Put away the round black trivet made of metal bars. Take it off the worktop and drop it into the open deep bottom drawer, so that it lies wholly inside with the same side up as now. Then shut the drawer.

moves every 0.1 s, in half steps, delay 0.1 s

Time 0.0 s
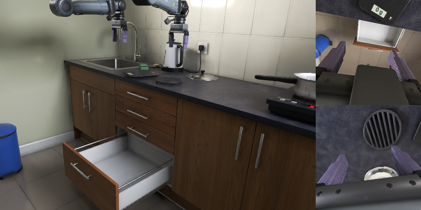C518 R529528601500600500430500571094e483466524 L439525640500600500570500429094e375480576

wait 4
Re510498497
R500500500500502500460
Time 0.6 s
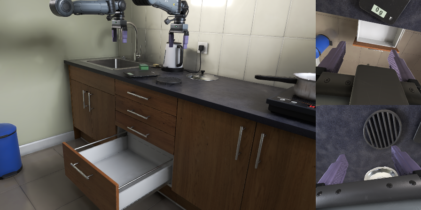C518 R529528601500600500430500571094e483466523 L439525640500600500570500429094e375480576

R504498501502506497460 L498500496
R505496506505510494460 L490500493
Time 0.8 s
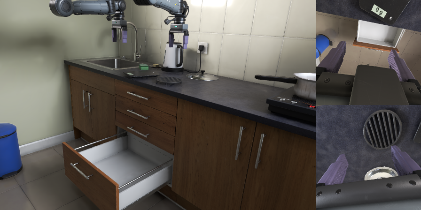C518 R529528601500600500430500571094e484466523 L439525640500600500570500429094e375480576

R508492509506518489500 L484500485
R513490512509526484500 L478502479
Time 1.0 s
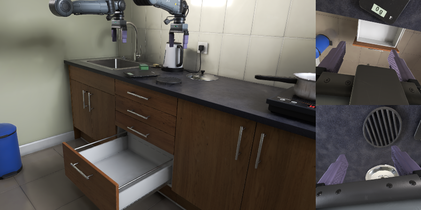C518 R530527602503600501433501574094e484466523 L438525639500600500570500429094e375480575

R514490515512530484467 L475500474
R515488514513532482500 L472500471
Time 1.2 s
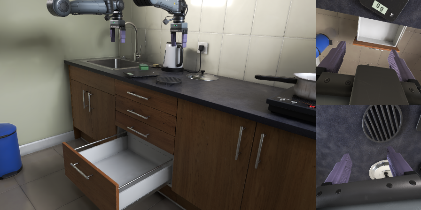C518 R531526603509600504440502580068e484467521 L436525637500600500570500429094e372480573

R515486516515530484500 L474500475
R511486518516530485500e512506481 L476502479
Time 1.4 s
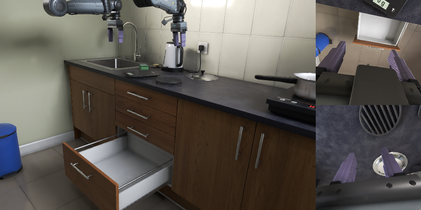C518 R533524605518598509453501588051e485468518 L432525633500600500570500429094e368480568

R510486517518530486500e510506480 L484500485
R510484517521530488500e506506482 L492500491
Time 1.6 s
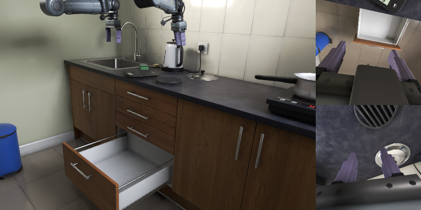C518 R534523607524596513464497593050e486468516 L430526630500600500570500429094e366480566

R506486519523530490500e501504486 L498500496
R504486518523528490500
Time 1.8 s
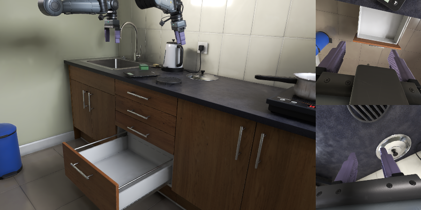C518 R535521609528595516472492596050e486469515 L429526630500600500570500429094e365480566

R502486517526528492500
R501484518526528495500
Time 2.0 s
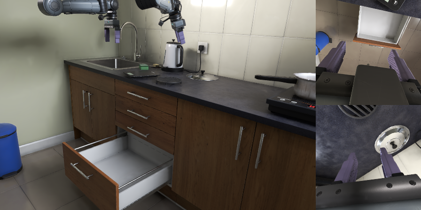C518 R535520611534592521482484597050e486469514 L429526630500600500570500429094e365480566

R497482520527526498500
R494484521528524499500 L499500502
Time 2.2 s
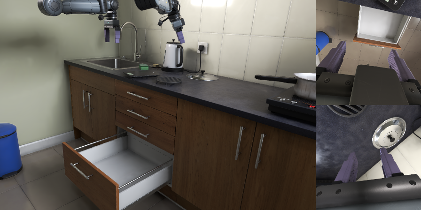C518 R536518613538589526493475596050e486470513 L429526629500600500570500429094e365480566

R492486517528524499500
R490482517529524502500
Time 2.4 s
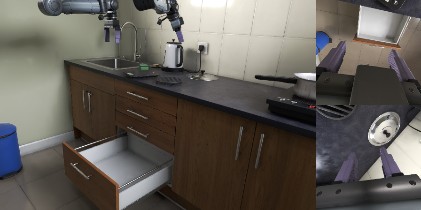C518 R535516615541585532502464593050e484471512 L429526630500600500570500429094e365480566

R490482517531522506500
R487484518531520509500
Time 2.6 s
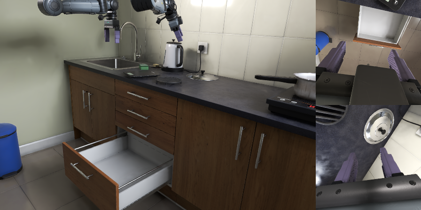C518 R534514617544582537510454588050e482472512 L429526630500600500570500429094e365480566

R484484515530520510500
R482482514530520513500e464510495
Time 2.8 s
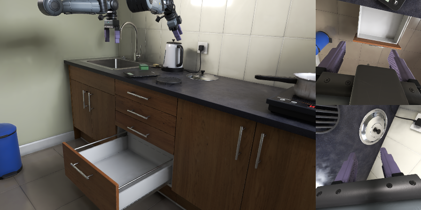C518 R533513619544578543519444581050e477473511 L429526630500600500570500429094e365480566

R480484513529518514500e466510492
R479484512526514515500e464508495
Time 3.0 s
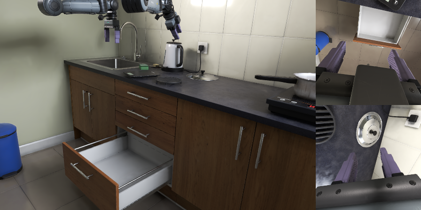C518 R531511620544575549528437572050e473474511 L429526630500600500570500429094e365480566

R482488511520510513500
R490492507514508511500
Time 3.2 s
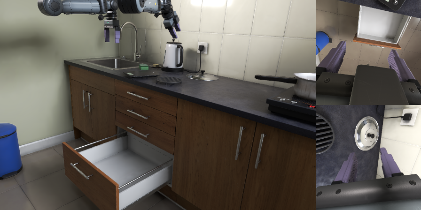C518 R528509621543573554536432563050e469475510 L429526630500600500570500429094e365480566

R496496502
hold
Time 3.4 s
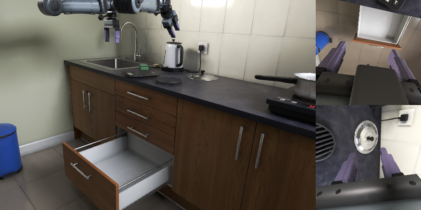C518 R527508622541571557541430558050e466475510 L429526630500600500570500429094e365480566

R500500500
hold
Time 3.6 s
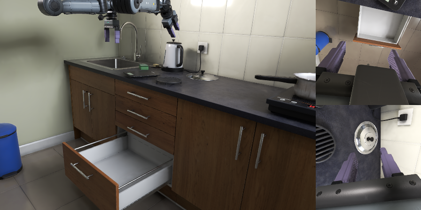C518 R527508622541571557541430558050e465475510 L429526630500600500570500429094e365480566

hold
R500506500e501506498 L500506500e500506500
R500516500e501518498 L500516500e500516500
R500528500e498528499 L500528500e500528500
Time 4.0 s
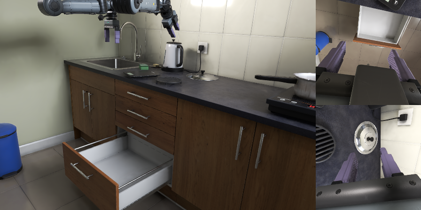C518 R527508622541571557541430558050e466476510 L429526630500600500570500429094e365480566

R499536502e498536499 L500536500e500536500
R499544502e498540499 L500544500e500540500
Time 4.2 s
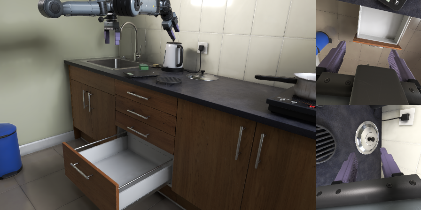C518 R527511622541571557541430558050e466479510 L429529630500600500570500429094e365483566

R500550500e498542499 L500550500e498540499
R500548500e497542498 L501548498e498540499
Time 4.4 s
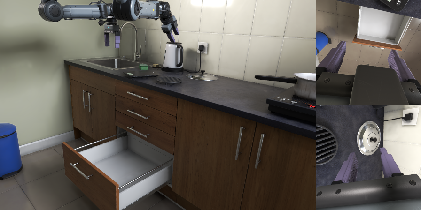C518 R527516623541571557541430558050e466483510 L429534630500600500570500429094e365488566

R500542500e498542499 L500542500e500540500
R500540500e498542499 L500540500e500540500
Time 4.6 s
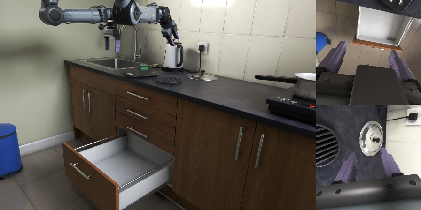C518 R526522622541571557541430558050e465488510 L429540630500600500570500429094e365492566

R501540498e498542499 L500540500e500540500
R501538498e498540499 L500538500e500540500
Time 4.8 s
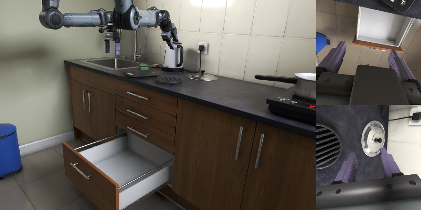C518 R526527623541571557541430558050e465492510 L429544630500600500570500429094e365497566

R500538500e501540498 L500538500e500540500
R499540502e501540498 L500540500e500540500
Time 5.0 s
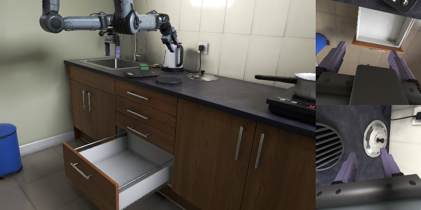C518 R527531622541571557541430558050e465497510 L429549630500600500570500429094e365501566

R502540501e500540500 L500540500e500540500
R502540501e498540499 L500540500e500540500
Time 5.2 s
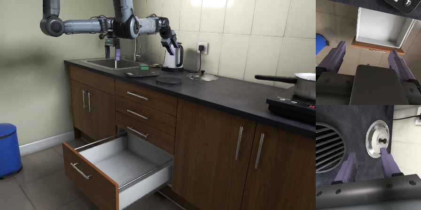C518 R526535622541571557541430558050e465501510 L429553630500600500570500429094e365506566

R500540500e498542499 L500540500e500540500
R500540500e500542497 L500540500e500540500
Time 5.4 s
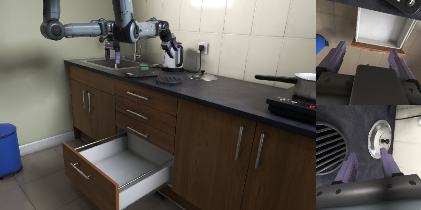C518 R527540623541571557541430558050e465506510 L429558630500600500570500429094e365510566

R500538500e500542497 L500538500e500540500
R500538500e498542499 L500538500e500540500
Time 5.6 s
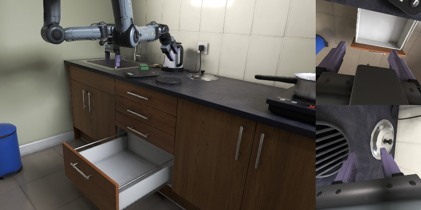C518 R527545622541571557541430558050e465510510 L429562630500600500570500429094e365515566

R500540500e498542499 L500540500e500540500
R500540500e498542499 L500540500e500540500
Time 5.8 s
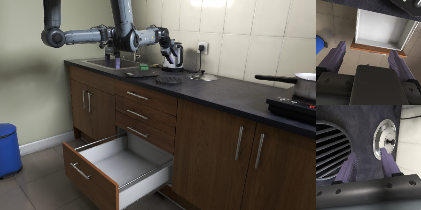C518 R527549622541571557541430558050e465515510 L429567630500600500570500429094e365519566

R500540500e500542497 L500540500e500540500
R500534500e501542498 L500534500e500540500
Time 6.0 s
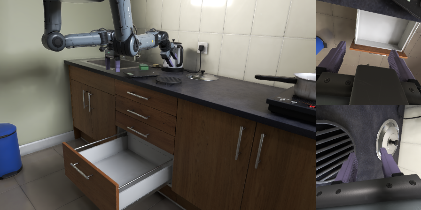C518 R527553622541571557541430558050e465519510 L429571630500600500570500429094e365524566

R500524500e501538498 L500524500e500538500
R500514500e501522498 L500514500e500522500
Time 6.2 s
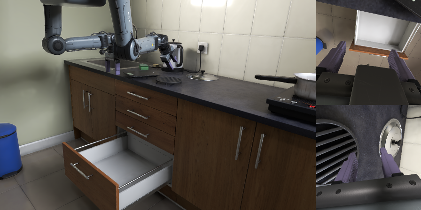C518 R527557622541571557541430558050e465524510 L429575630500600500570500429094e365528566

hold
hold
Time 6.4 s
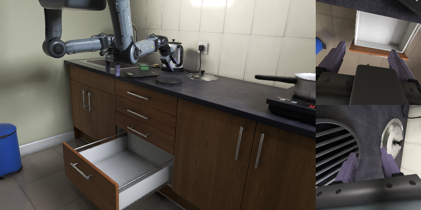C518 R527559622541571557541430558050e466527510 L429577630500600500570500429094e365531566

hold
hold
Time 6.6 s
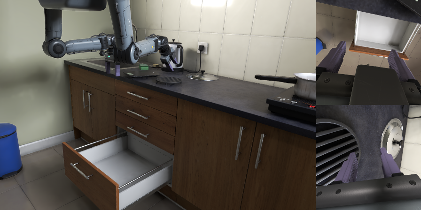C518 R527559622541571557541430558050e466527510 L429577630500600500570500429094e365531566

hold
R499512502
R499524502
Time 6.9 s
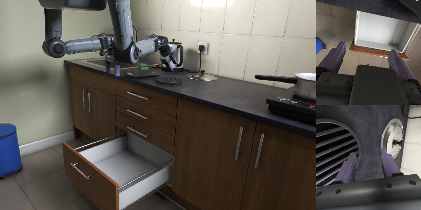C518 R527559622541571557541430558050e466527510 L429577630500600500570500429094e365531566

R499538502503500500500
R499548502
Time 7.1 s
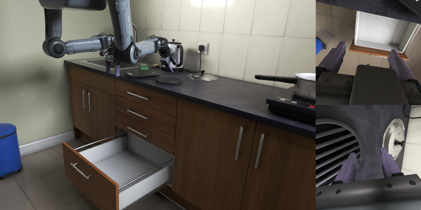C518 R526562623541571557541430558050e465527510 L429577630500600500570500429094e365531566

R497546500
R497538498
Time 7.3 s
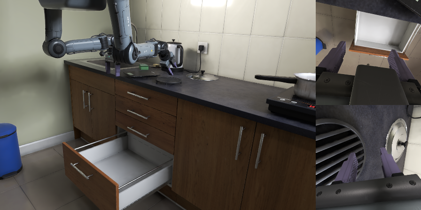C518 R526567623541570558541429557050e464527510 L429577630500600500570500429094e365531566

R494524491501504498500
R486512482502508497500
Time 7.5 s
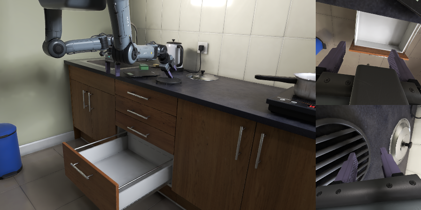C518 R526571623541570558541429557050e464527510 L429577630500600500570500429094e365531566

R471512463506514495500
R460510450509518492500e463516452
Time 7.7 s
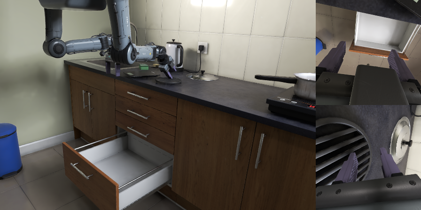C518 R524571621545568558542427553049e460528506 L429577630500600500570500429094e365531566

R453510442510520490500e459512449
R455510441510522490500e452508451
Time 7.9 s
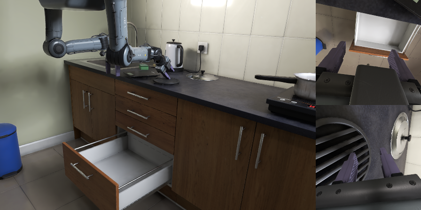C518 R521571617550565557543424549049e458529504 L429577630500600500570500429094e365531566

R453510442510520490500
R455510443507520490500
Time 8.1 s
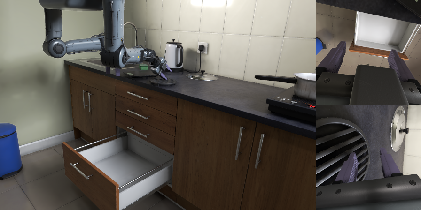C518 R516570611558559556543420541048e453530498 L429577630500600500570500429094e365531566

R459512449506518492500
R467512460505514494500
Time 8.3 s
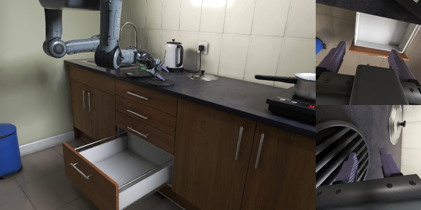C518 R512570605564555554542416535048e447530494 L429577630500600500570500429094e365531566

R479512472502510497500
R486512479501506498500
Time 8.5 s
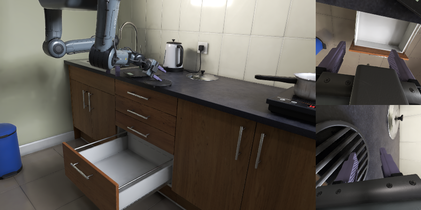C518 R508570601569551552541414531048e443530491 L429577630500600500570500429094e365531566

hold
R496510495499502502500
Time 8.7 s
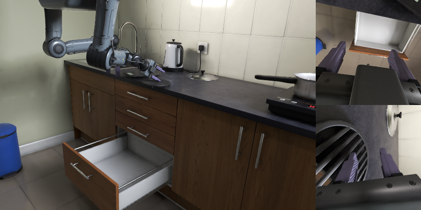C518 R507570599570549551540413529049e441529490 L429577630500600500570500429094e365531566

R500506497
hold
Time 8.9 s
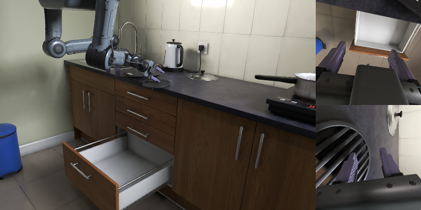C518 R507571598571549551540413528049e441529490 L429577630500600500570500429094e365531566

R500504497
R500492500
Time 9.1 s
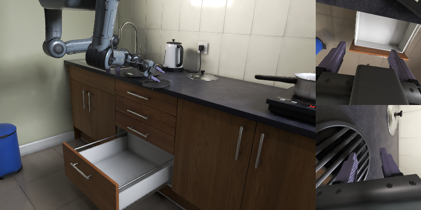C518 R507571598571549551540413528049e441529490 L429577630500600500570500429094e365531566

R500480500
R493476492
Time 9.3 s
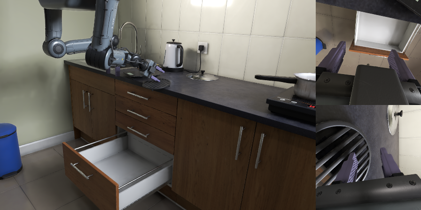C518 R507569598571550550541413529050e441529491 L429577630500600500570500429094e365531566

R482482481501498498500e495500474
R462486464505494494500e492500444
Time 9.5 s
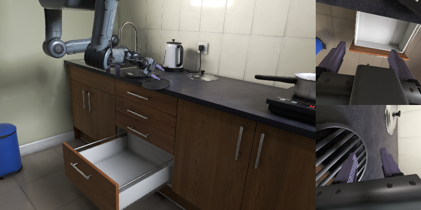C518 R506567597570550550541413529050e440529490 L429577630500600500570500429094e365531566

R449486449507490490500e486496419
R437490440512486487500e488492403
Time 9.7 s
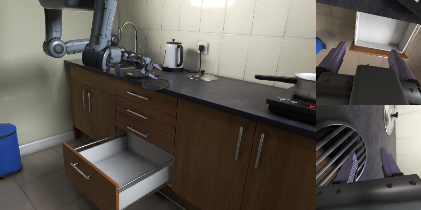C518 R501565593570547554537412528050e439529484 L429577630500600500570500429094e365531566

R436494439515484484500e497486398
R439504441514486481500e502484411
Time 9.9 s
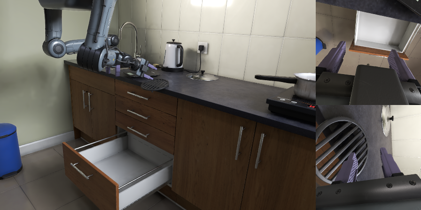C518 R494564586569540560531409525050e438528473 L429577630500600500570500429094e365531566

R444518448516488482500
R459538461516492482500
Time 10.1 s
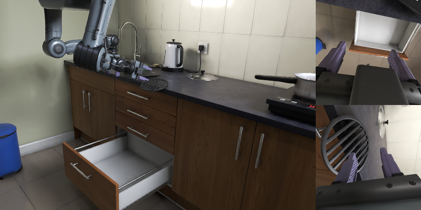C518 R486566578568530567522405520050e438526460 L429577630500600500570500429094e365531566

R475552476516498482500
R490558493515500484500
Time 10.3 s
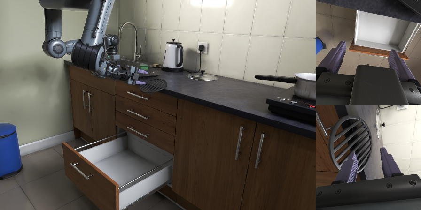C518 R483570575569523569517403516050e438525458 L429577629500600500570500429094e365531566

R500554503514500485500
R515536514511500488500
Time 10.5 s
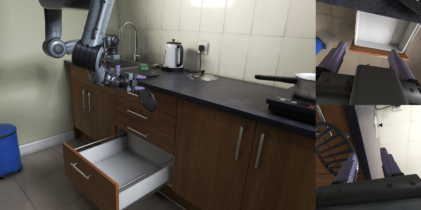C518 R482577575570515570511401511050e438526461 L429577630500600500570500429094e365531566

R525518524509500492500
R531504531508500493500
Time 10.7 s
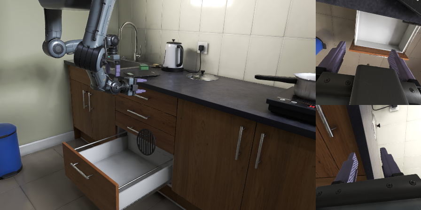C518 R484580577571509570507400506050e438527466 L429577630500600500570500429094e365531566

R533496533508500493500
R535492534505500494500
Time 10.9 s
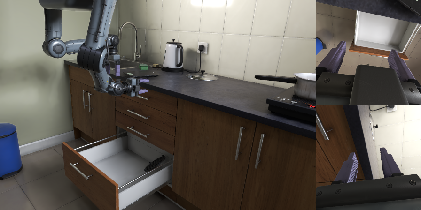C518 R488580580571505570504400503050e439528470 L429577630500600500570500429094e365531566

R531492531504500495500
R523494522502500497500
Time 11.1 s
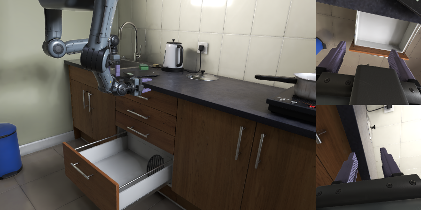C518 R492579584571502571502400501050e441529474 L429577630500600500570500429094e365531566

R515498514502500497500
R508500506
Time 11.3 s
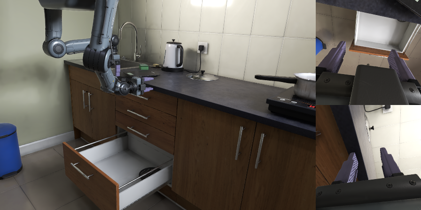C518 R494578586571500570500400500050e442530477 L429577630500600500570500429094e365531566

hold
hold
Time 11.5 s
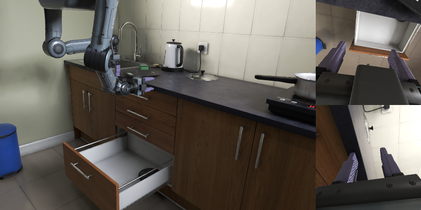C518 R495578587571499570500400500050e443530478 L429577630500600500570500429094e365531566

R498500499
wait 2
R490504487496500505460e502500487
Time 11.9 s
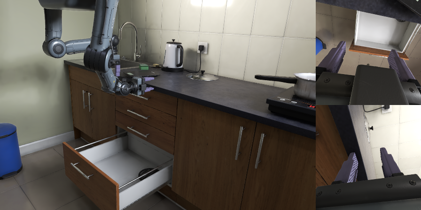C518 R494578587571500571500400500050e443530478 L429577630500600500570500429094e365531566

R478510473493500510460
R461518453488500513460
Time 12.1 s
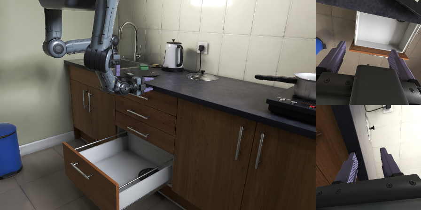C518 R493579585571503570502400502050e443530477 L429577630500600500570500429094e365531566

R444524438481500518500
R439534429478500523460
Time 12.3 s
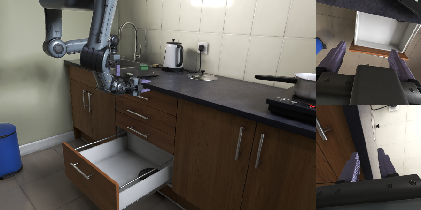C518 R488581579570511570508401507033e441529471 L429577630500600500570500429094e365531566

R439540429476500525500
R442546431476500525500e478478446
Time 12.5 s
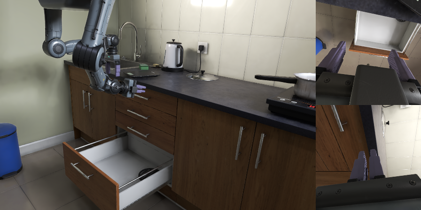C518 R481585571569524569517403516010e438526463 L429577630500600500570500429094e365531566

R442550434476500525500e482480454
R445552433475500524500e481478458
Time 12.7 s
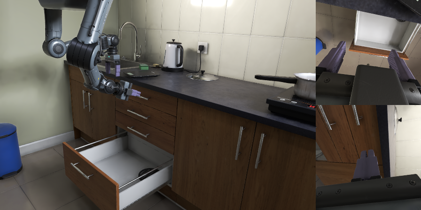C518 R475590563566536566526407525000e435524457 L429577630500600500570500429094e365531566

R443550432474500525500e481478463
R443552432475500526500
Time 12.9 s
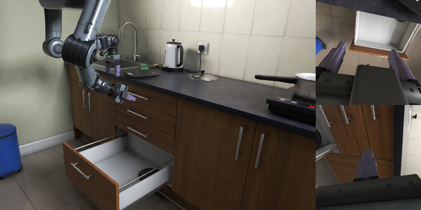C518 R468596556562549562535413534000e433521452 L429577630500600500570500429094e365531566

R442550434475500526500
R442550431475500526500
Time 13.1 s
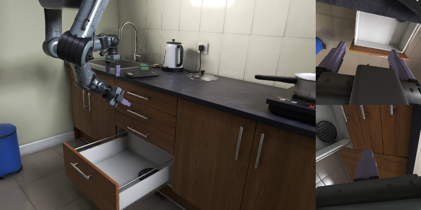C518 R462602548556560556543420542000e431519448 L429577630500600500570500429094e365531566

R442550431476500525500
R442550431475500524500
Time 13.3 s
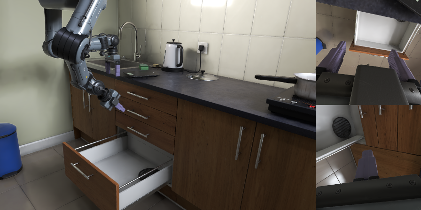C518 R455607540550571550551429550000e429516445 L429577630500600500570500429094e365531566

R440550430474500525500e490486483
R439548431475500526500e496488485
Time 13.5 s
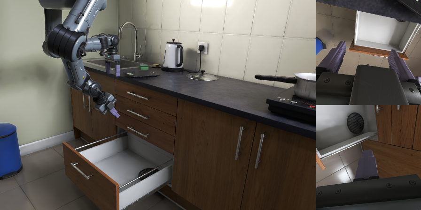C518 R449613532543580543556439556000e427514443 L429577630500600500570500429094e365531566

R440548430475500526500
R440546430475500526500
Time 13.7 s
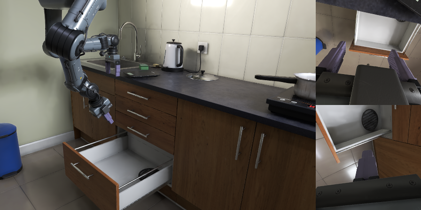C518 R442618525535587535562451561000e426513441 L429577630500600500570500429094e365531566

R439546431475500526500
R442544434476500525500
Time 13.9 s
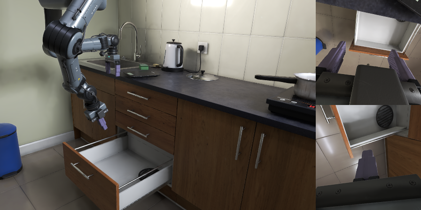C518 R434625515524594524567467566000e424511440 L429577630500600500570500429094e365531566

R447540437478500523500e498500499
R461528453482500517500
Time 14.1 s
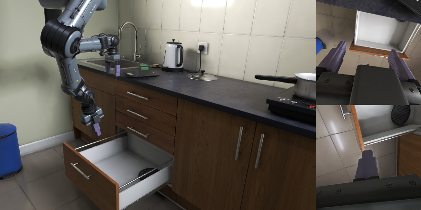C518 R429628509517597517569476568000e424511440 L429577630500600500570500429094e365531566

R476518469489500512500
R487510488495500506500
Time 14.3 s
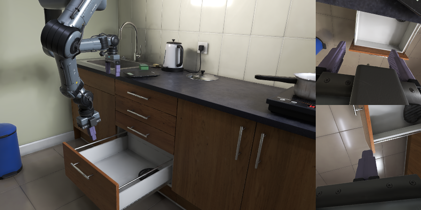C518 R426631505512599512570483569000e424511440 L429577630500600500570500429094e365531566

hold
hold
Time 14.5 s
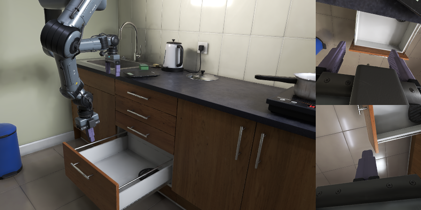C518 R424632504510599510570486570000e424511440 L429577630500600500570500429094e365531566

hold
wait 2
R500504500 L500504500
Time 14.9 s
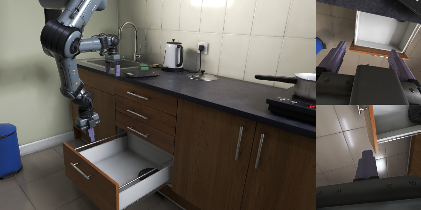C518 R424632504510599510570486570000e424511440 L429577630500600500570500429094e365531566

R500512500e501512498 L500514500e500512500
R500522500e501524498 L500522500e500524500
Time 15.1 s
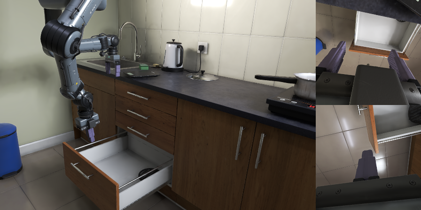C518 R424632504510599510570486570000e424511440 L429578630500600500570500429094e365531566

R500530500e501532498 L500530500e500534500
R500536500e500538500 L500536500e500538500
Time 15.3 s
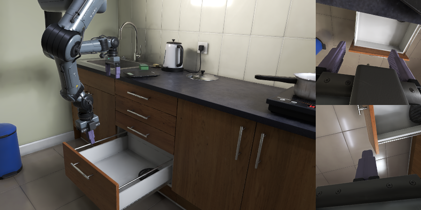C518 R424635504510599510570486570000e424514440 L429581630500600500570500429094e365534566

R500546500e500542503 L500546500e498540499
R500550500e501544506 L500550500e498540499
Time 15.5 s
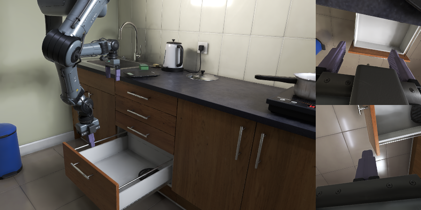C518 R424640504510599510570486570000e424518440 L429585630500600500570500429094e365538566

R502546501e500542503 L500546500e498540499
R500542500e500540500 L500540500e500540500
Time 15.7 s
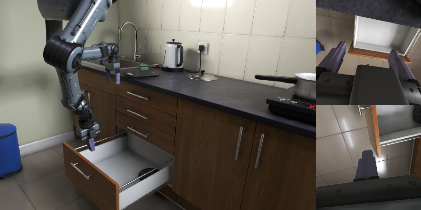C518 R424646504510599510570485570000e424523441 L429591630500600500570500429094e365542566

R500540500e500540500 L500540500e500540500
R500540500e500540500 L500540500e500540500
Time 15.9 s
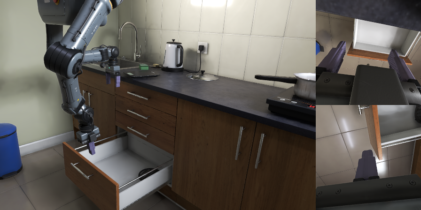C518 R424650504510599510570485570000e424527441 L429596630500600500570500429094e365547566

R500538500e500540497 L500538500e500540500
R500538500e501540498 L500540500e500542500
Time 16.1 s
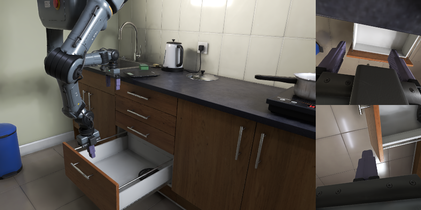C518 R424655504510599510570485570000e424532441 L429600630500600500570500429094e365551566

R500542500e500542500 L500542500e500542500
R500540500e500540500 L500540500e500542500
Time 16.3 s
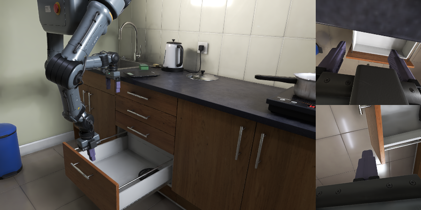C518 R424659504510599510570486570000e424536441 L429605630500600500570500429094e365556566

R500540500e500540500 L500540500e500540500
R500540500e500540500 L500540500e500540500
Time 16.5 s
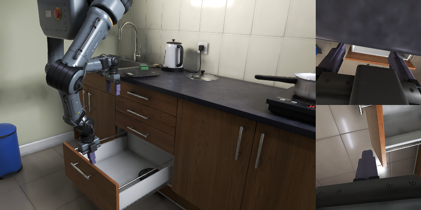C518 R424664504510599510570485570000e424541441 L429609630500600500570500429094e365561566

R500542500e500540500 L500542500e500540500
R500538500e500540500 L500538500e500540500
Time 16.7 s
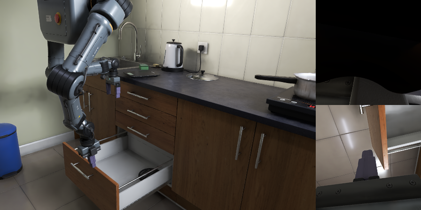C518 R425668504510599510570486570000e424546441 L429614630500600500570500429094e365565566

R500540500e500540500 L500538500e500540500
R500538500e498540499 L500538500e500540500
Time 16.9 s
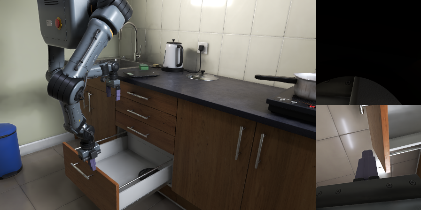C518 R425673504510599510570485570000e424550441 L429618630500600500570500429094e365569566

R500538500e498540499 L500540500e500540500
R500538500e501540498 L500538500e500540500
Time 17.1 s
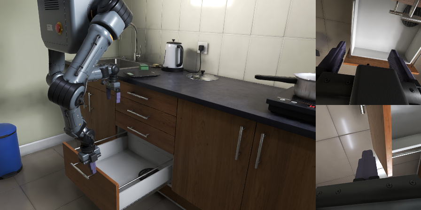C518 R425677504510599510570485570000e424555441 L429623630500600500570500429094e365574566

R501542498e500540500 L500540500e500540500
R500542500e500540500 L500542500e500540500
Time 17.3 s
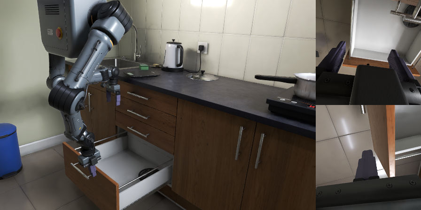C518 R425682504510599510570486570000e424559441 L429627630500600500570500429094e365578566

R500540500e500540500 L500540500e500540500
R500538500e500540500 L500538500e500540500
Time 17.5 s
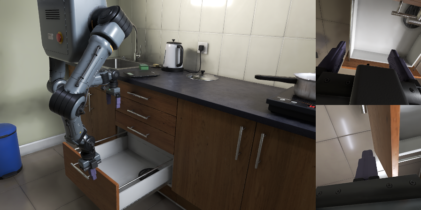C518 R425687504510599510570485570000e424566441 L429633630500600500570500429094e365585566

R500538500e500540500 L500538500e500540500
R500536500e500538497 L500538500e500540500
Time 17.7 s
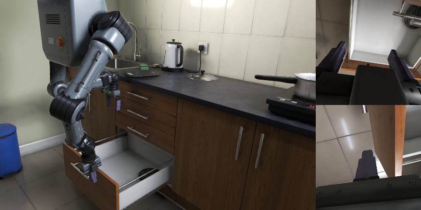C518 R425691504510599510570486570000e424568441 L429636630500600500570500429094e365587566

R500532500e499536494 L500532500e500540500
R500524500e499530494 L500522500e500534500
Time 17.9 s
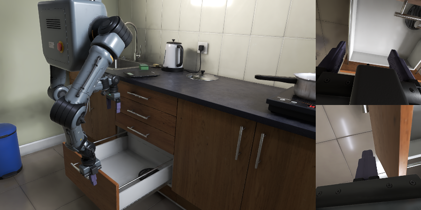C518 R425695504510599510570486570000e424574440 L429641630500600500570500429094e365594566

R500514500e500518497 L500514500e500520500
hold
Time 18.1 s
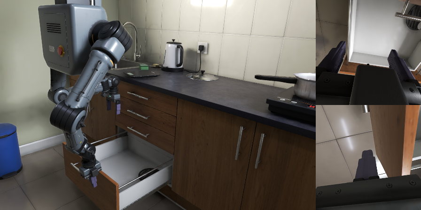C518 R425697504510599510570485570000e424576440 L429642630500600500570500429094e365597566

hold
hold
hold
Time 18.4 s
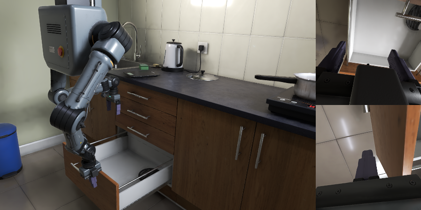C518 R425697504510599510570486570000e424576440 L429642630500600500570500429094e365597566

R507502508501500498500
R516502515504500495500
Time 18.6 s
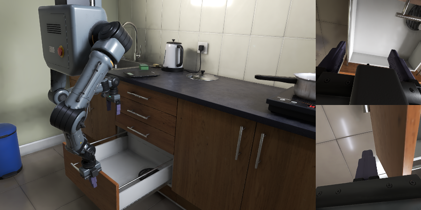C518 R425697504510599510570485570000e424576440 L429642630500600500570500429094e365597566

R530504527509500492500
R543504540511500488500
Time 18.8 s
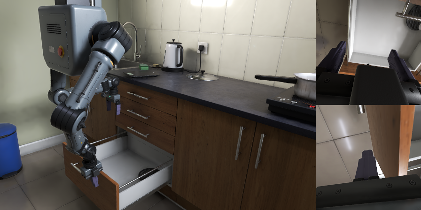C518 R427697506512598513570482569000e424577440 L429643630500600500570500429094e365597566

R554504551512500487500
R563504560512500487500e522524524
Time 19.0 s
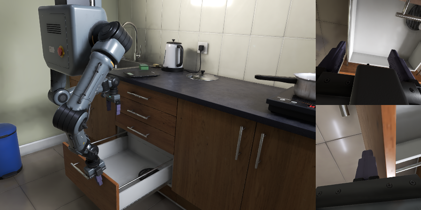C518 R432698511517597517569476568000e425578442 L429643630500600500570500429094e365597566

R581504576514500485500e530532530
R594504591515500484500e529534537
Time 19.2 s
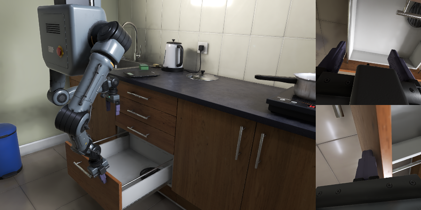C518 R437698516521596521568470567000e427580444 L428643628500600500570500429094e365596566

R599504595516500485500e530532543
R594504591515500486500e532530547
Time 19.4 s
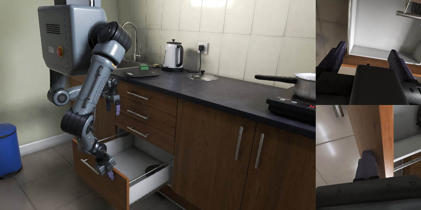C518 R447698525527593526566463565000e429584448 L429643629500600500570500429094e365597566

R587504583512500487500e534530548
R583502580512500487500e533528550
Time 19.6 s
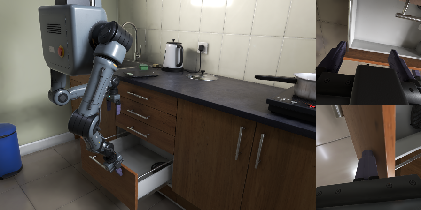C518 R456699535531590531564456563000e433587453 L429643630500600500570500429094e365596566

R583502580512500487500e533526553
R586500582512500487500e536524555
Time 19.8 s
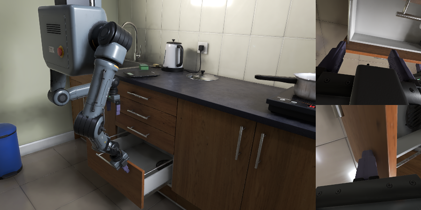C518 R465699543535587535562450561000e436590458 L429643629500600500570500429094e365597566

R587500583514500485500e538520559
R586500582515500486500
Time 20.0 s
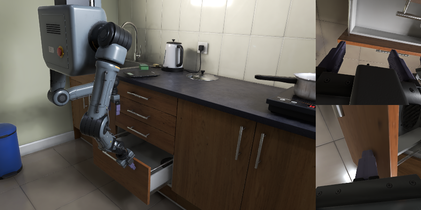C518 R473699552539583539559445559000e440593465 L429643629500600500570500429094e365597566

R584500581512500487500
R583500580512500487500
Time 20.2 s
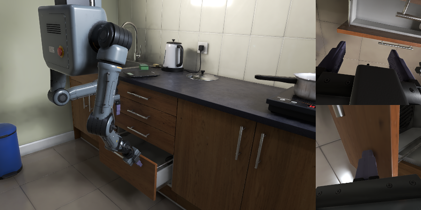C518 R483699561544579544556438555000e444595472 L429643629500600500570500429094e365597566

R579498577512500487500
R576498575511500488500
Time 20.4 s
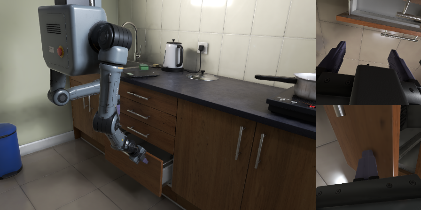C518 R491700569548574547553433552000e448596480 L429643629500600500570500429094e365597566

R566498565510500490500
R555498554508500493500
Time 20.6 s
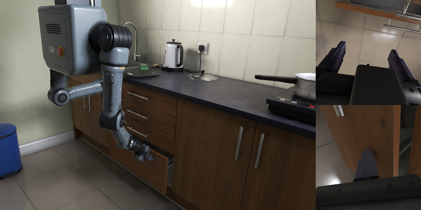C518 R499700577550570550550429550000e452597489 L429643629500600500570500429094e365597566

R538498539
R528500529501500498500
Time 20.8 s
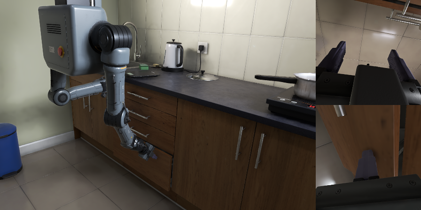C518 R504699582552568552548427548000e456596496 L429643630500600500570500429094e365597566

R518500519501500498500
R512500511
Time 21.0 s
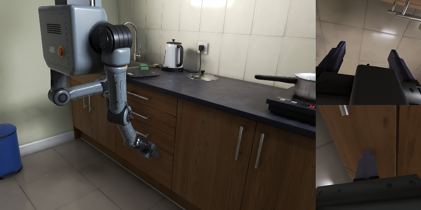C518 R507699585552567552548426547000e458595501 L429643630500600500570500429094e365597566

hold
hold
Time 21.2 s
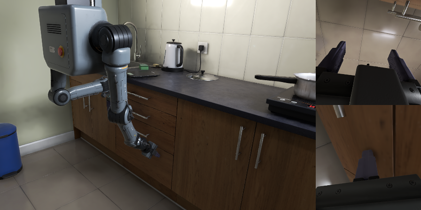C518 R508699586552567552548426547000e459595502 L429643630500600500570500429094e365597566

R502502501
hold
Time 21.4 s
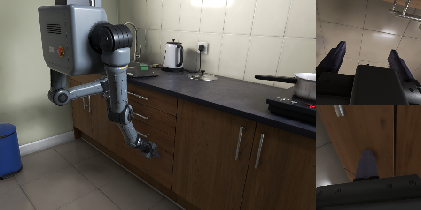C518 R508699586552567552548426547000e459595503 L429643630500600500570500429094e365597566

hold
R490496490500500500540e498506479
R477492478500500500540
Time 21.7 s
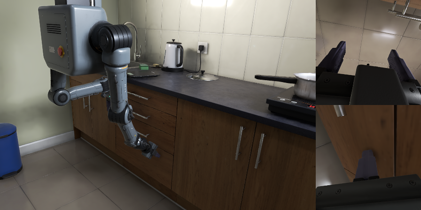C518 R508699586553567552548426547000e459595503 L429643630500600500570500429094e365597566

R455488456500500500540
R440482440500500500540
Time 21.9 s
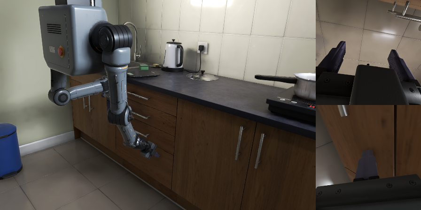C518 R506698584553567552548426547000e458596498 L429642630500600500570500429094e365597566

R429478431500500500540
R432476434501500498540e458496413
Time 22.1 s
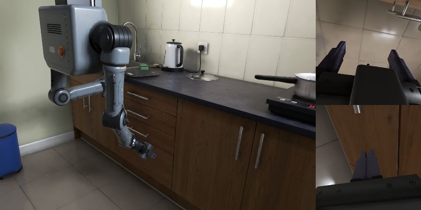C518 R498696576552568552548426548019e450597483 L429643630500600500570500429094e365597566

R447480447501500498540
R464486465500500500540
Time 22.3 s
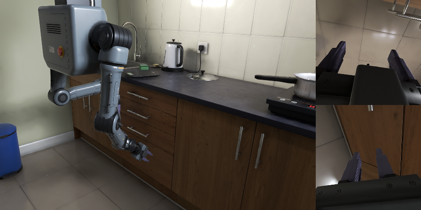C518 R492694570553567552548426547041e448596479 L429643629500600500570500429094e365597566

R482494484500500500539
hold
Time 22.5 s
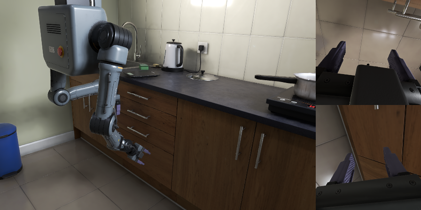C518 R488692566553567552548426547070e446595473 L429643629500600500570500429094e365597566

hold
hold
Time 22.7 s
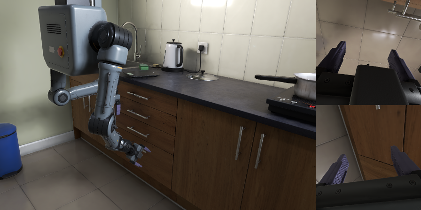C518 R487692565553567552548426547094e445595473 L429643630500600500570500429094e365597566

hold
hold
hold
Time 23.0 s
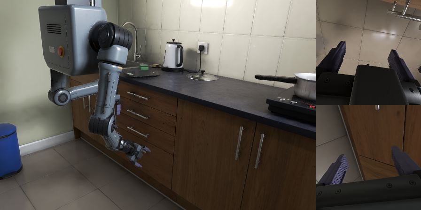C518 R487692565553567552548426547094e445595473 L429643630500600500570500429094e365597566

R500498500
hold
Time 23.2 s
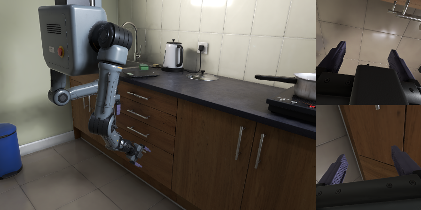C518 R487692565553567552548426547094e445595473 L429643630500600500570500429094e365597566

hold
hold
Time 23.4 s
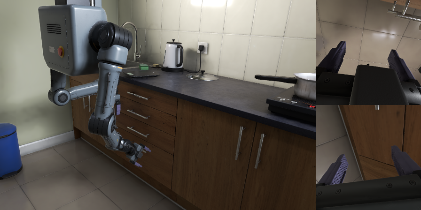C518 R487692565553567552548426547094e445595473 L429643630500600500570500429094e365597566

hold
hold
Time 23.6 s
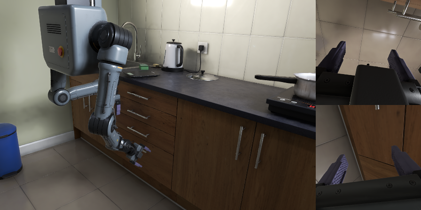C518 R487692565553567552548426547094e445595473 L429643630500600500570500429094e365597566

hold
hold
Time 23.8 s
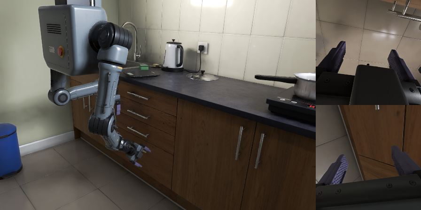C518 R487692565553567552548426547094e445595473 L429643630500600500570500429094e365597566

hold
hold
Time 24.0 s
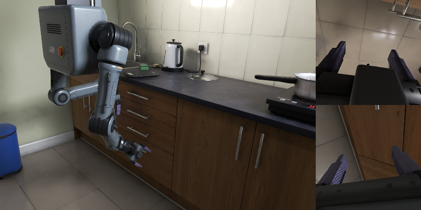C518 R487692565553567552548426547094e445595473 L429643630500600500570500429094e365597566

done
